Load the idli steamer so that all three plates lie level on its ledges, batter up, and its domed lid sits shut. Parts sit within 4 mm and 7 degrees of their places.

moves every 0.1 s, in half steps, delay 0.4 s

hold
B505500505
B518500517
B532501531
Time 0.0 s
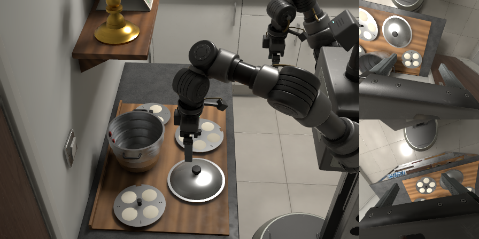C542 R578724563500600500490500401110e594654627 L505725469500600500490500400110e565661450

L488506496 B538501536
B532501530
B518500516
L512492504
hold
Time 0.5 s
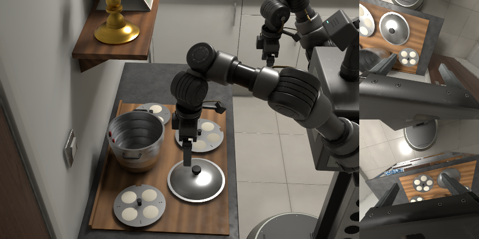C542 R566723559500600500497500400110e577654624 L499724460500600500497500400110e561661445

L529486507
hold
hold
hold
hold
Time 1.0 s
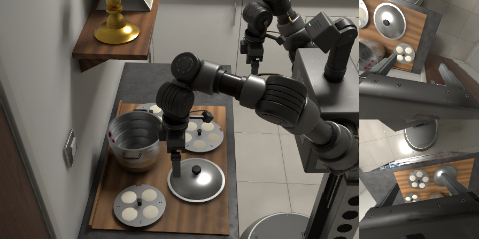C542 R562723557499600500500500400110e570653622 L498723456499600500500500400110e559661443

hold
hold
hold
hold
R492510498e500510500 L492514498e500510500
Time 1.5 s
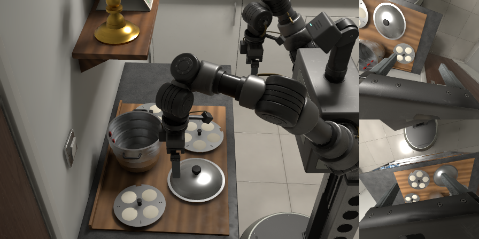C542 R559724556500600500499500400110e570654622 L496725455500600500500500400110e558661443

R497526499e500526500 L497526499e500526500
R503540501e500542500 L503540501e500542500
R504548502e500548500 L504546502e500548500
R500544500e502546499 L501544502e499546503
R499534498e502534499 L499534498e501534502
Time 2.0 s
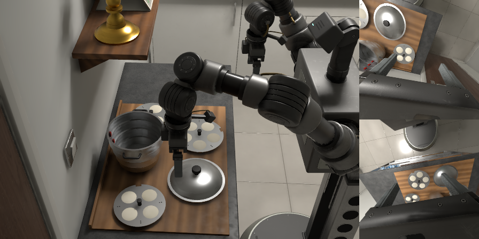C542 R560727556500600500500500400110e570656622 L496728455500600500500500400110e558663443

R499516498 L499516498e501516502
hold
hold
hold
hold
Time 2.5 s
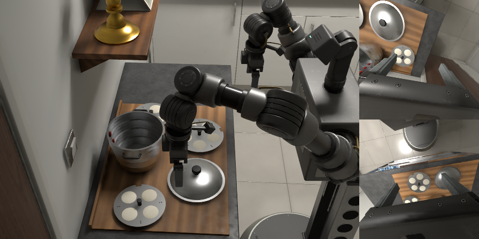C542 R560735556500600500499500400110e570665622 L496736455500600500500500400110e558673443

R497502502500502500460
R489510505500508500460
R476520511499516498460
R452542522499530496460e477520513
R428560533499546496460e470526517
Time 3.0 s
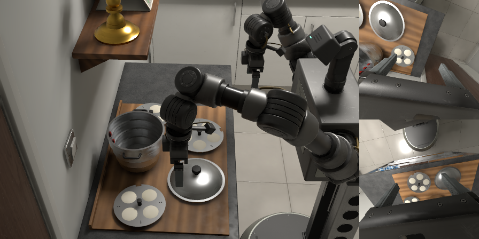C542 R560735557500600500499500400110e570665622 L496736455500600500500500400110e558672443

R408576541498558494467e455542522
R397584543498566494500e441558527
R392588547496568493500e438568529
R389586549496570493500
R389582549494570494500
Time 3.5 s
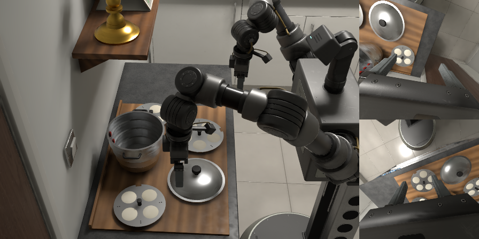C542 R544748563504600498465500406044e563671625 L497736455500600500500500400110e558672443

R386580548494570494500
R381576549492570495500
R380572550490570495500
R378566551486570497500
R375562553484570498500
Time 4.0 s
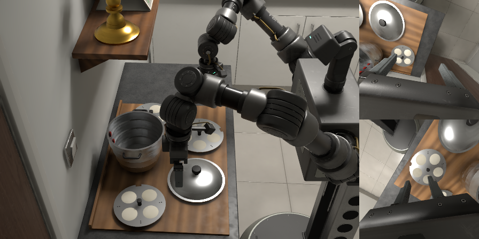C542 R520767574508599491422501437044e549688632 L497736455500600500500500400110e558672443

R372558553483570499500
R374560552483568499500
R382560546482566502500
R396558542484560505500
R421546533487546506500
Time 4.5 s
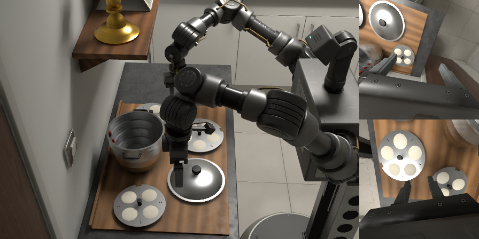C542 R490783586503597477400501491044e540706637 L497736455500600500500500400110e558672443

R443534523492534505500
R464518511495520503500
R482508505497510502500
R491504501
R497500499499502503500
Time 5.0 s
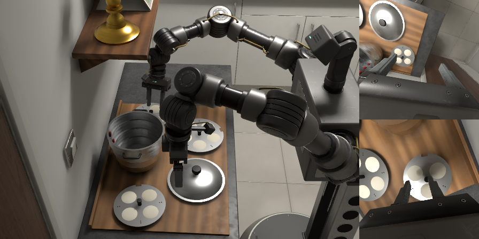C542 R467796596489594467406501534044e535721638 L496736456500600500500500400110e558672443

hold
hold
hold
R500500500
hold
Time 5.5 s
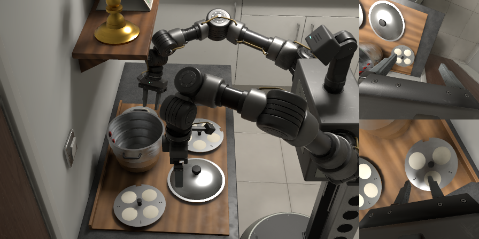C542 R465797596486593467408500539044e535723638 L497736455500600500500500400110e558672443

hold
R486498493
R467496486500502500500
R442506473
R431520468500502500491
R446536473500502500500
R469546485
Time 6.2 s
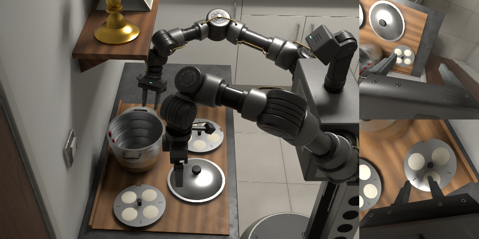C542 R462797595486593467408500540044e533723634 L497736456500600500500500400110e558672443

R489540498
R497528502500500500465
R501512502
hold
hold
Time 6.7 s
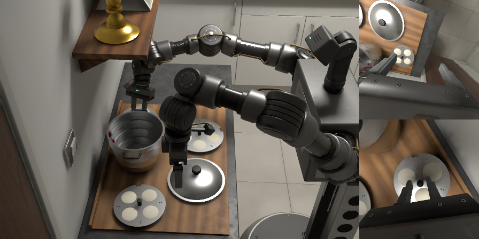C542 R451805590486593467409500541035e526730617 L496736455500600500500500400110e558672443

R499500498500502500500
R498488501500504500500
R499470506500510500500
R504438514500528500500
R513410523500548500500
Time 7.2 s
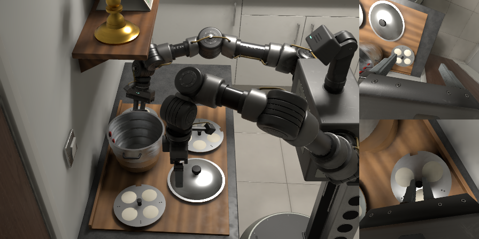C542 R451806591485593467409500541017e526731617 L497736455500600500500500400110e558672443

R529388522500560500500
R543374515500566500500
R553370504500566500500
R551376490500566500500e543410522
R539402460500560500500e526410478
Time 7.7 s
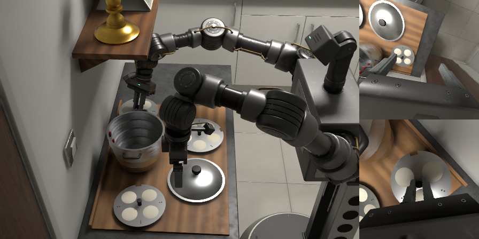C542 R453791594477593473424500565017e531722627 L496736455500600500500500400110e558672443

R522434428501550497500e509424437
R502472394501540497500e485456400
R485492371500534500500e476468372
R478506361500530500500e475486356
R479504358500528500500
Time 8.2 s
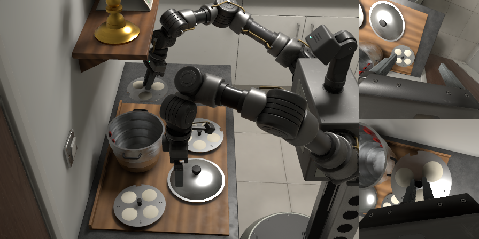C542 R464764586466593489470500595017e538702630 L497736456500600500500500400110e558672443

R482504363500528500500
R483504372501526502500
R486506399501520502500
R491504427500514500500
R493500457498510501500e511518429
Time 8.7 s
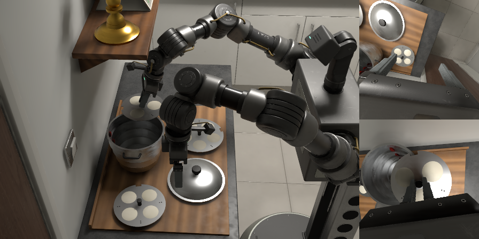C542 R459764556465594497493500600017e533700594 L496736455500600500500500400110e558672443

R497498478e508504461
R499496491e506496487
Re502498496
hold
hold
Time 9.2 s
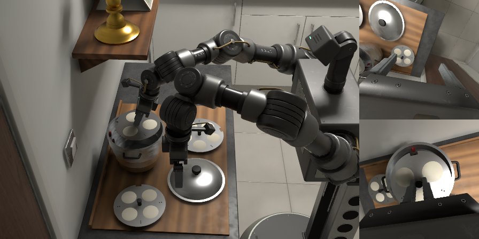C542 R457765538464593502506500600017e535706569 L496736455500600500500500400110e558672443

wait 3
R497512502
R492530503
R489560502
R489580502
R494590502
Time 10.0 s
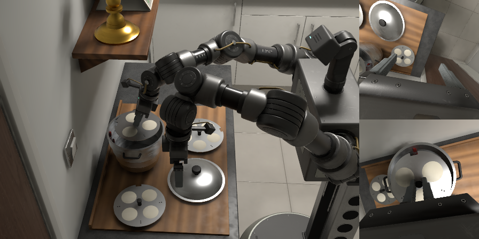C542 R457765538464593502505500600017e535706568 L497736455500600500500500400110e558672443

R498584501
R500574500
R503566501
R502556499
R502550499
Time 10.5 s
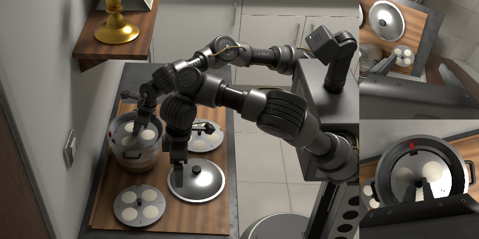C542 R454782539464593502505500600017e530715572 L496736455500600500500500400110e558672443

R500534500
R501520502
hold
R503502501
hold
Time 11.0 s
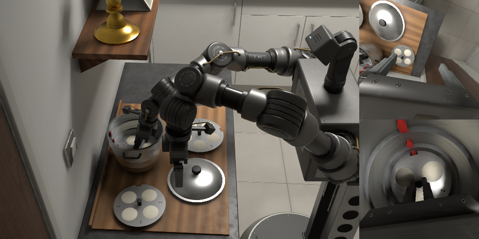C542 R454798538464593502505500600017e528723574 L496736455500600500500500400110e558672443

hold
hold
R500502500500500500510 L497506502500512500460
R500502500500500500509 L495514503499526498460e502494511
L490528507499550496460e498496516
R500496500500500500517 L488538510499572496460e492502517
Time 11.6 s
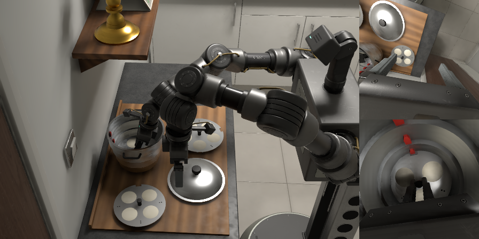C542 R455799539464593502505500600017e528723575 L497736455500600500500500400110e558672443

R500482500 L483548514498592494461e482512516
R500462500 L480554513497604495500e475518516
R501424502 L478556514495608496500e470522517
R506396506 L479556516495608496500e473524513
R521378525501500497500 L478556514493610497500e468530506
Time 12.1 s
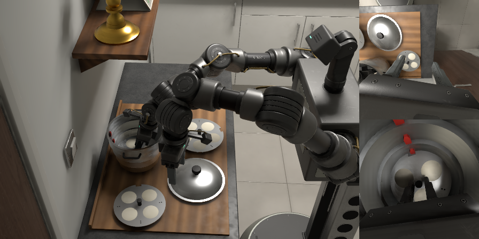C542 R454797539464593502505500600044e528723574 L493744457503600498446500416048e557673446

R541386548 L478554514492610498500e470532498
R562412577499500496500e522406610 L477558515490610499500e470534491
R578446597499500496500e526414638 L475554516491608501500e477530486
R589476611500500493500e530436648 L473554518491608504500e480532477
R595488612500500493500e538448642 L473554518492610505500e479536468
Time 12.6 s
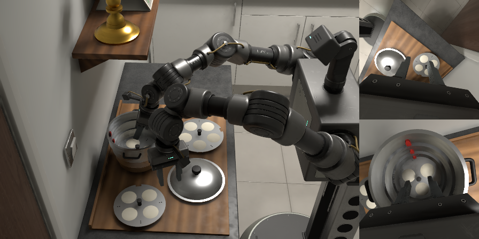C542 R458775543465594502505500600044e532707579 L488757460502600491401500484044e549680449

R597494611500500493500e547456637 L473554518491610508500e481540460
R594496611500500493500e553466628 L472552516492608510500e483544452
R595496612499500491500 L470552520493610514500e487548444
R592496612499500491500 L468548524494608516500e489552440
R591496610500502493500 L464548526496608519500e497546440
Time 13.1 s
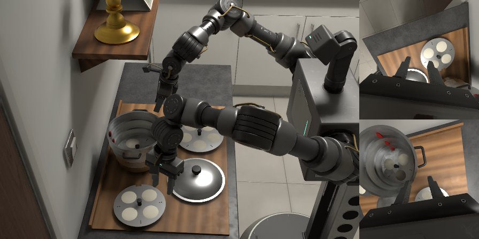C542 R479767568468595501505500600044e540691613 L482771465488598487428500569044e543688443

R585496600500500493500 L464546526500608522500e498552439
R570498581500500493500e560496578 L464544526504608521500e498558439
R551498560e552488550 L464542529508608516500
R530500535e534488526 L462540530510608515500
R518500520 L462542530510608512500e480556494
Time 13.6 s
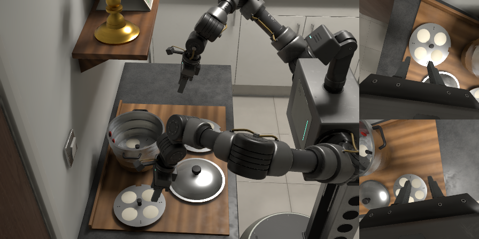C542 R503765596473596501505501600044e555688642 L473784471467594507521500598044e541700430

R507502510501500497500 L465536530511602510500e469560515
L470532527512590507500e461554540
L475524521510572505500e465536552
L484516515507552503500e471528550
L492508510504532502500
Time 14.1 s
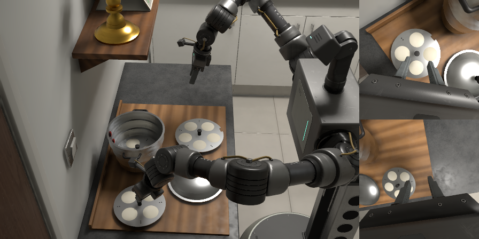C542 R508765603475597501505500600044e563687650 L465793478477590538585500552044e537714425

L497504507503518501500
L498502501
hold
hold
hold
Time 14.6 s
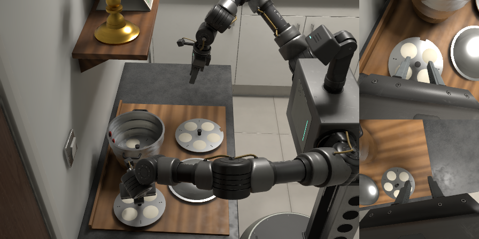C542 R508765603476597501505500600044e563687650 L461797481494587549599500512044e531721435

hold
L502512499
L502526499500500500492
L502538499
L500540500
L500532500
L500522500500500500464
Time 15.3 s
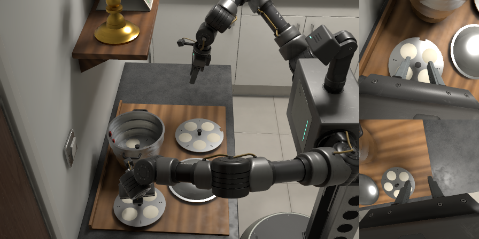C542 R508765603476597501505500600044e563687650 L461798481494587549599500512044e530722435

L500510500
hold
hold
L502498499
L502486499500498500500
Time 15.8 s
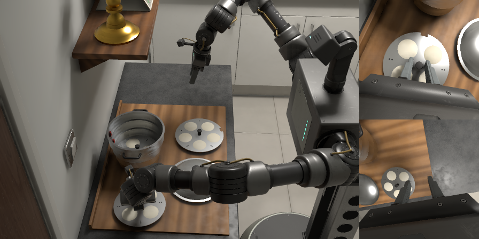C542 R508765603476597501505500600044e563687650 L461806481494587549599500512018e529726436

L499466498500492500500
L499432498500480500500
L499402498500466500500
L499374496500454500500
L499364496500448500500
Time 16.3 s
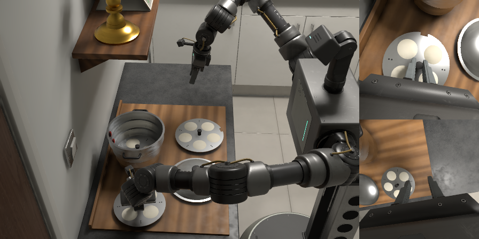C542 R508765603476597501505500600044e563687650 L461804481493587549599500514017e530725435

L497364502500444500500
L496380519500444500500
L492412558500442500500
L490452595500442500500
L487484623500444500500
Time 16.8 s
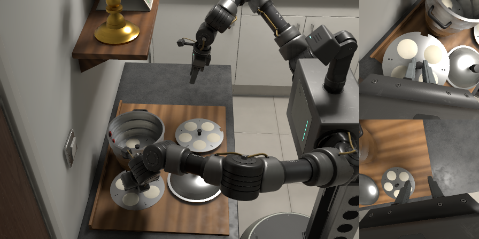C542 R508765603476597501505500600044e563687650 L460776480475587543587500550017e538709428

L485500634500444500500
L485506641500444500500
L487504637500446500500
L490504631501448502500
L492504615498454501500
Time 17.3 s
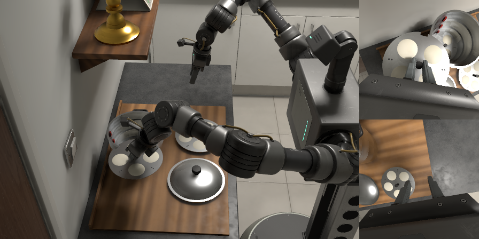C542 R508765603476597501505500600044e563687650 L458764503458587526553500585017e535701445

L493504591498464501500
L495500565500472500500
L497500535501482502500
L500498519501490502500
L499498506
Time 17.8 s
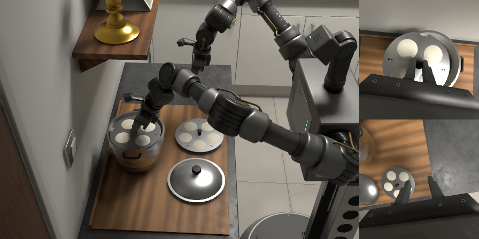C542 R508765603476597501505500600044e563686650 L455765533451587507514500599017e533705486

hold
hold
hold
hold
hold
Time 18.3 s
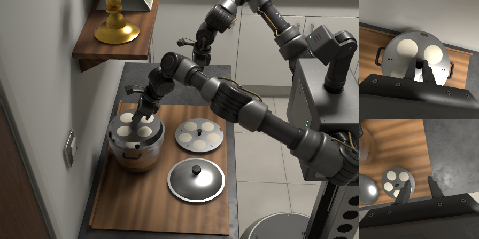C542 R508765603476597501505500600044e563687650 L454765538450587503505500600017e535707496

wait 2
L501512502
L501530502
L500554500
L499568498
L499572498
L500566500
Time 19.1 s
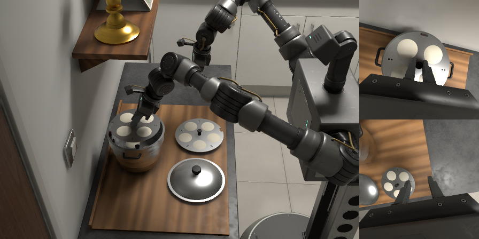C542 R508765603476597501505500600044e563687650 L454767539450587503506500600017e534708496

L503556501
L503548501
L502534499
L502520499
L502508499
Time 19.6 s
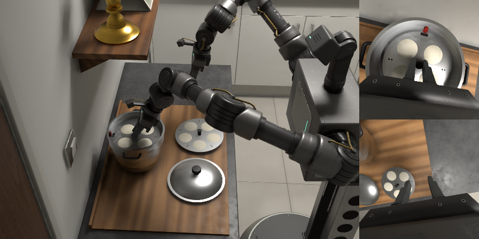C542 R508765603476597501505500600044e563687650 L454784539450587503506500600017e530717493

hold
hold
hold
hold
L500500500500500500510
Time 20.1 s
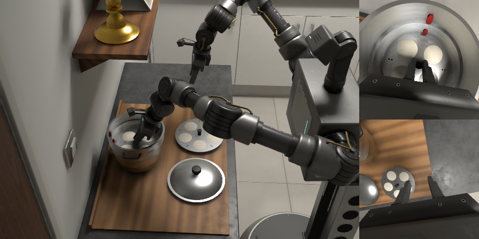C542 R508765603476597501505500600044e563687650 L454790538450587503505500600017e529720492

L500500500500500500509
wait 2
R502502496500506500500 L500492500500500500518
R502508489501518502500 L502474499
R505518478501538502500 L506444491
R506530462502564503500 L515412476501500497500
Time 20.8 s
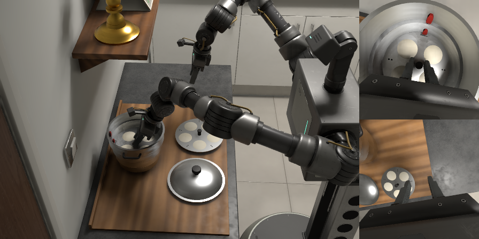C542 R508765603476597501505500600044e563687650 L454790538450587503505500600026e529720492

R511538447502586503500e445488409 L532402450501500494500
R515544435503602505500e444476374 L553416420499500491500e516414408
R514542431504610507500e446482359 L570448395500500488500e518418381
R517540427508614509500e450488344 L578470382500500488500e523428368
R517534427512616507500e456504342 L583488379498500487500e528444364
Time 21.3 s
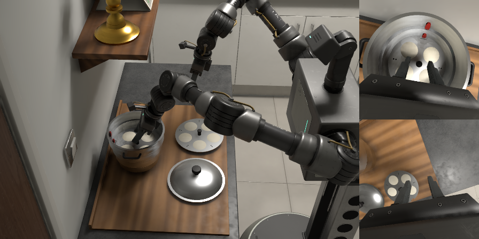C542 R509770598476597510536500593044e555685639 L456777536451587503506500600044e531710487

R518528429515614505500e469510343 L584496380498500487500e533460371
R516530437516614502500e470530362 L586498379500500486500e537474371
R515542447516612499500e472544387 L584498380500500486500e542482374
R514554460514608496500e462564424 L584496380498500487500e556472385
R511562469511602495500e459572455 L584496380497500485500e565474391
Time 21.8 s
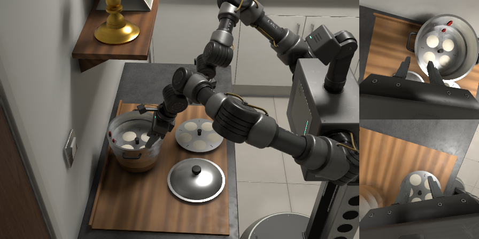C542 R513779581492594533597500526044e544684601 L473767510458591502506500600044e537694456

R508556480507584496500e465564482 L582496384498500487500e566486392
R506544487505562497500e473550499 L580498388498500487500e565500395
R505528492503540498500e481534508 L571498401500500488500
R503518493502524499500 L556498421498500489500
R501508497500512500500 L538500449
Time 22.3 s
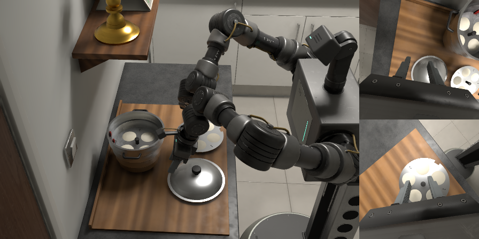C542 R516791570528589536579500439044e535698584 L494766481468595502506500600044e551689427

R500504500 L520500472499500496500
L510500486
R501500502500500500500
hold
hold
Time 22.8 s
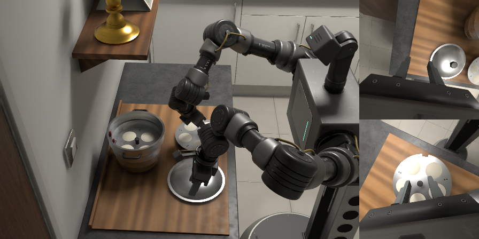C542 R517797568538588529560500420044e532703585 L507765461474597502506500600044e561690411

hold
hold
hold
R500512500
R500526500500500500492
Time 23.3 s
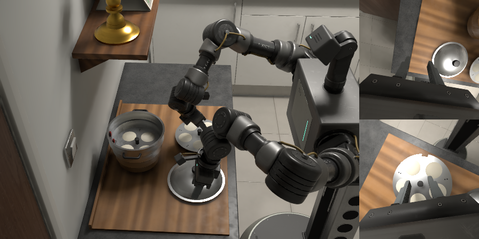C542 R517797568539588529560500420044e532703585 L508765460475597502506500600044e562690410

R500538500
R498540501
R500534500
R500522500500500500464
R502510499
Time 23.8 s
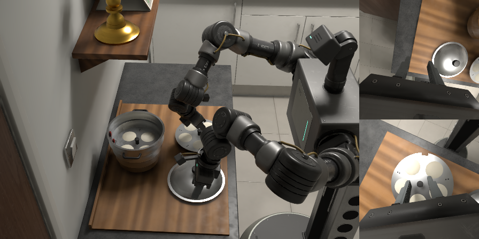C542 R517801568539588529560500420036e531706585 L508765460475597502506500600044e562690411

hold
hold
R501500502500498500500
R501488502500494500500
R500470500500486500500
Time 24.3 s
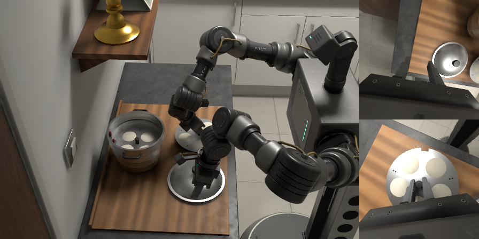C542 R517806568539588529560500420017e529710585 L508765460475597502506500600044e562690411

R497440499500466500500
R492418498500444500500e546422453
R485400495500424500500e562406441
R477396491500418500500e572406441
R472394490500414500500
R466396489500412500500e567422475
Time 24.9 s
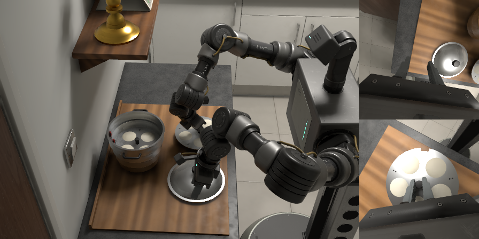C542 R516796568531588536576500435017e534701581 L508765460475597502506500600044e562690411

R460404486501412502500e560434489
R451418480500412500500e545450504
R438442471500412500500e529470507
R424462464500414500500e503490519
R409484456500412500500e484508523
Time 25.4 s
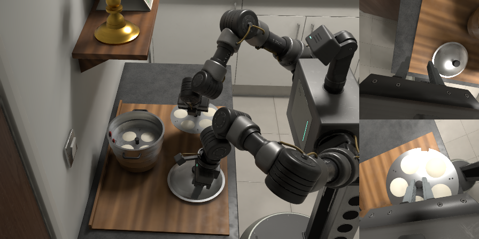C542 R509771565499588548600500502017e551680572 L508765460475597502506500600044e562690411

R400496453500412500500e468522531
R398504450500412500500e459532539
R398504450498412501500e452540548
R401506450498414501500e459538543
R402506449498414501500e459542539
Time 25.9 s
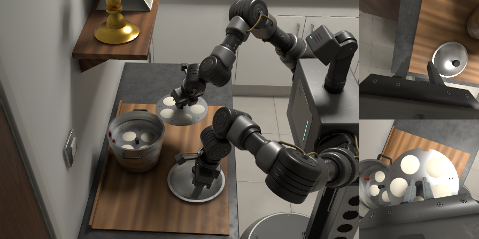C542 R492763557470588537577499564017e551678576 L508765460475597502506500600044e562690411

R408504450498418501500e460544531
R416504455498424501500
R433504463498440501500
R452502474498456501500e477538505
R473502484498474501500e482530505
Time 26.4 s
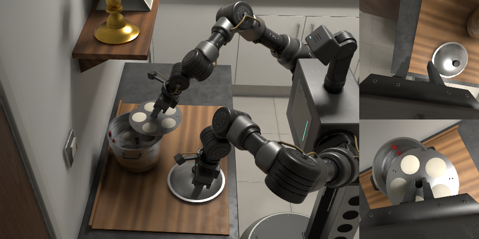C542 R468764545453588507513499599017e541688585 L508765460475597502506500600044e562690411

R486500493498486501500
R495498496500494500500
R499498498500498500500
R502500499
hold
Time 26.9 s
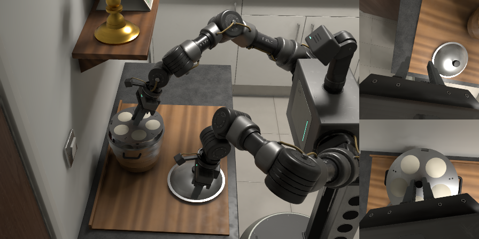C542 R455765538454588487473500596017e536696586 L508765460475597502506500600044e562690411

hold
hold
hold
R503510501
R503524501
R504542502
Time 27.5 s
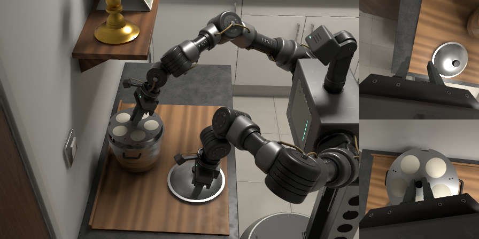C542 R454765538454588486471500596017e536696586 L508765460475597502506500600044e562690411

R501550502
R501552502
R500544500
R502530499
R503520501
hold
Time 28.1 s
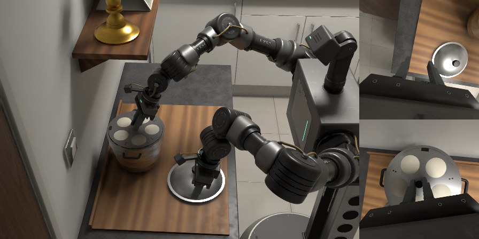C542 R454774538454588486471500596017e533701587 L508765460475597502506500600044e562690411

hold
hold
R500500500
hold
hold
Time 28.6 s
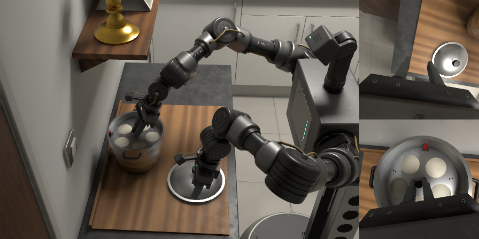C542 R454780538454588486471500596017e532703588 L508765460475597502506500600044e562690411

R500500500500500500510 L501510516499500503516
R500500500500500500509 L501520538501500504500
L502538573499500510500
R501498502500500500517 L502552602501500516500
R502486503 L504558627502500525500e433498594
R507468510 L502558638502500532500e428496624
R526448533501500497500 L503556636502500532500e427500648
R548438559503500493500 L506556625503500529500e434514655
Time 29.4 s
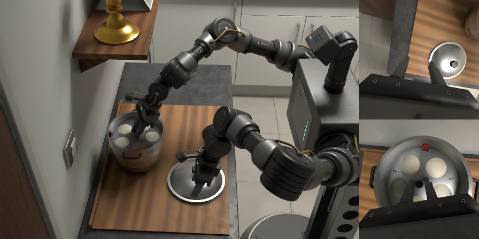C542 R454780538454588486471500596026e532704588 L508770469471596502506500600060e555691418

R570448585503500491500 L505548602503500522500e451518637
R585470600502500489500 L503540574501500516500
R592486607502500489500 L500526543501500509500
R590492608504500488500e547462608 L500516522
R592494607506500487500e553466604 L500506507
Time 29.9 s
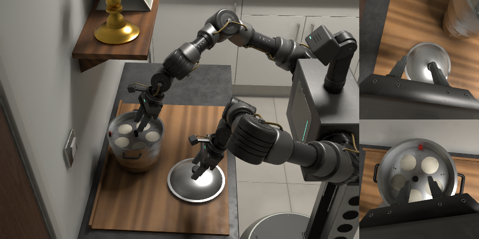C542 R460770545456589487471500596044e537693598 L509785501449586503505500600060e538693452

R592494607505500485500e557474601
R593494609503500486500
R591494610503500486500e557502609
R589496607504500488500e555512603
R581498598504500488500e556510590
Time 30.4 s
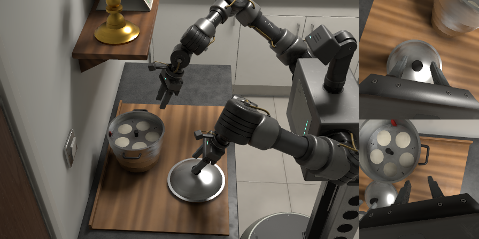C542 R482767571464593490471500596044e549685625 L509790509444583503505500600060e536695461

R566498579503500491500
R549498556502500492500
R529498534
R515498519502500496500
hold
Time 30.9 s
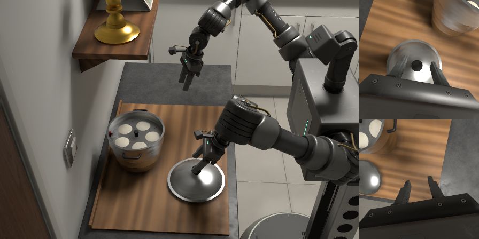C542 R504765598474596492471500596044e563685649 L509789509444583503506500600060e536695461

hold
R502500499
hold
hold
L502512499
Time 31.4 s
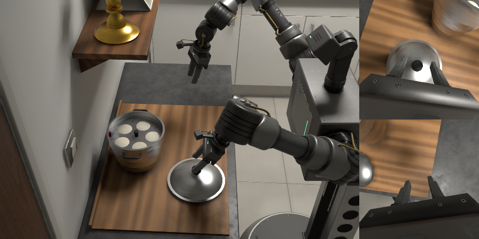C542 R508765603476597493471500596044e566686653 L509790509444583503506500600060e536695461

R500500500 L502526499501500502492
L502540499
L501542502
L501534502
L500522500500500500460
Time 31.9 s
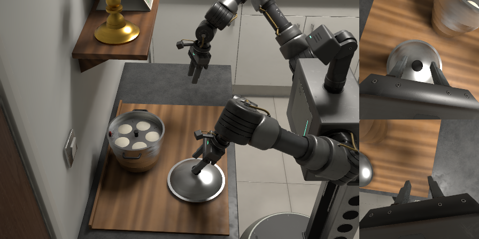C542 R508765603476597493471500596044e566686653 L509791509444583503506500600060e535697462

L502510499500500500460
L502504499500500500462
hold
L500498500
L500486500
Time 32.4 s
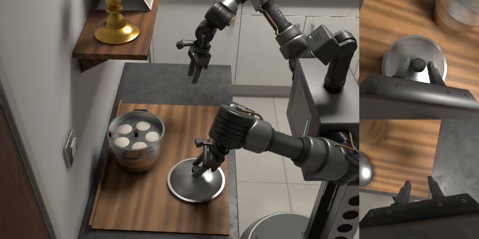C542 R508765603476597493471500596044e566686653 L509799509444582503506500600034e532702464

L500468500
L498434501
L497402502e545426473
L493376504e557414467
L488368508e561418465
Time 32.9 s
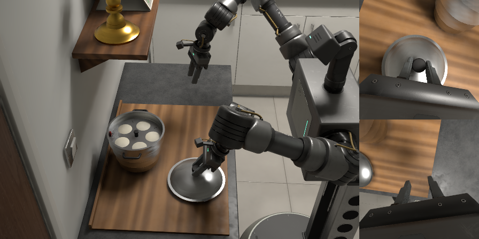C542 R508765603476597493471500596044e566686653 L509796509444583503506500600033e533700463

L479370511e557432470
L466380517e548446483
L441410531e523474509
L414446544e496500534
L393480556e473524558
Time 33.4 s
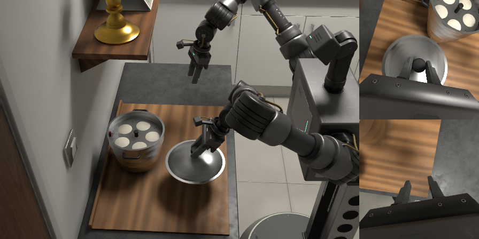C542 R508765603476597493471500596044e566686653 L506766511444583503506500600033e545682455

L382498561e466536572
L380506564e465542582
L381506563e469546592
L386506560e473550597
L393506556
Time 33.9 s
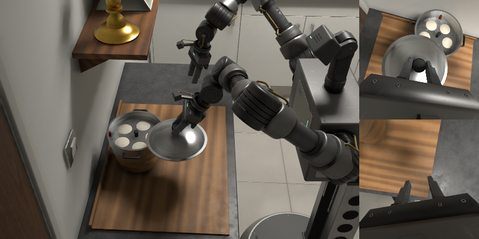C542 R508765603476597493471500596044e566686653 L486756522445583503505500600033e544683464

L414504544
L436504534499500503500
L463502520
L480500510
L492498503
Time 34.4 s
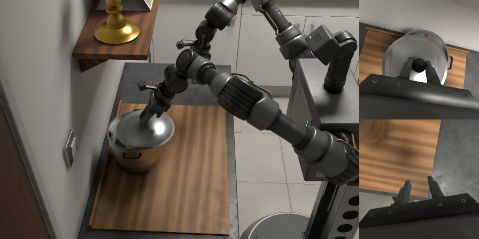C542 R508765603476597493471500596044e566686653 L457758536445583503506500600033e538695487

hold
hold
hold
hold
hold
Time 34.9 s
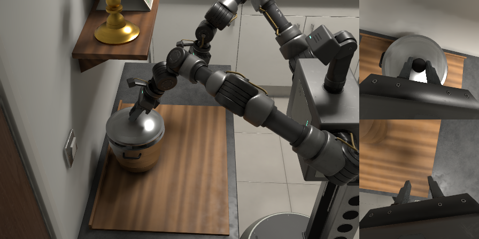C542 R508765603476597493471500596044e566686653 L453758539444583503506500600033e538699494

hold
L502510499
L503522501
L503526501
L502520499
L502510499
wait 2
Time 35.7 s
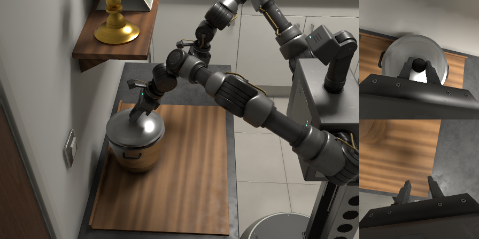C542 R508765603476597493471500596044e566686653 L454761539444583503506500600033e537700493

hold
hold
L500500500500500500510
L500500500500500500509
hold
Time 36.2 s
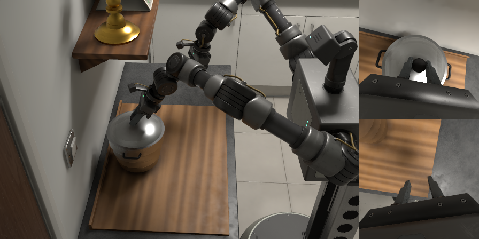C542 R508765603476597493471500596044e566686653 L454763538444583503506500600033e537701493

hold
L509496499500500500540
L522486497500500500540
L546472494500500500540
L574462485500500500540
L597458473500500500531
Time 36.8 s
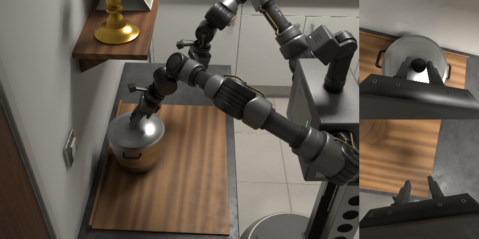C542 R508765603476597493471500596044e566686653 L454763539444583503506500600042e537701493

L610460457e531430420
L604466451
L585476459
L560484471
L535492484
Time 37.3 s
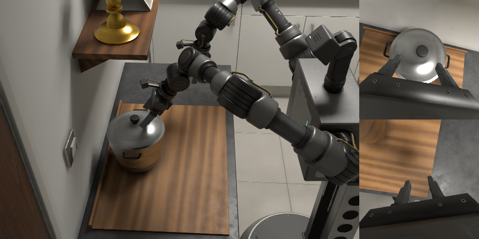C542 R508765603476597493471500596044e566686653 L472754534443582503506500600100e541688479

L519496492
hold
hold
hold
hold
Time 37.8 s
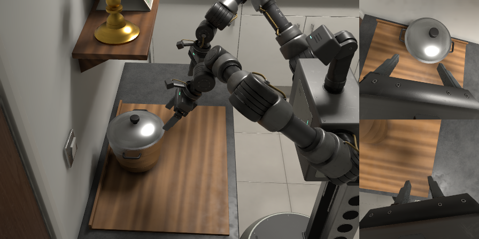C542 R508765603476597493471500596044e566686653 L486750527443582503506500600100e546681469

hold
hold
hold
hold
hold
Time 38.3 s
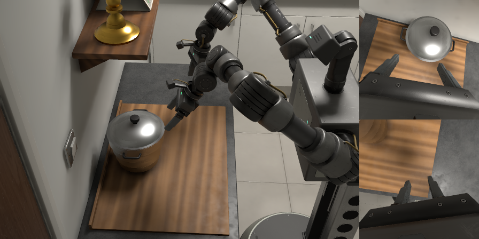C542 R508765603476597493471500596044e566686653 L486750527444582503505500600100e546681469

hold
hold
hold
hold
hold
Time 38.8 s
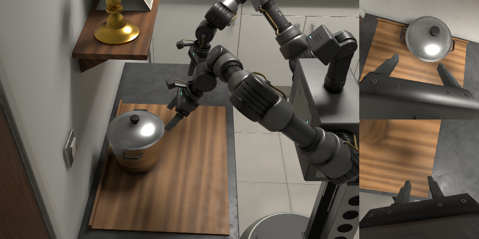C542 R508765603476597493471500596044e566686653 L486750527444583503505500600100e546681469

done
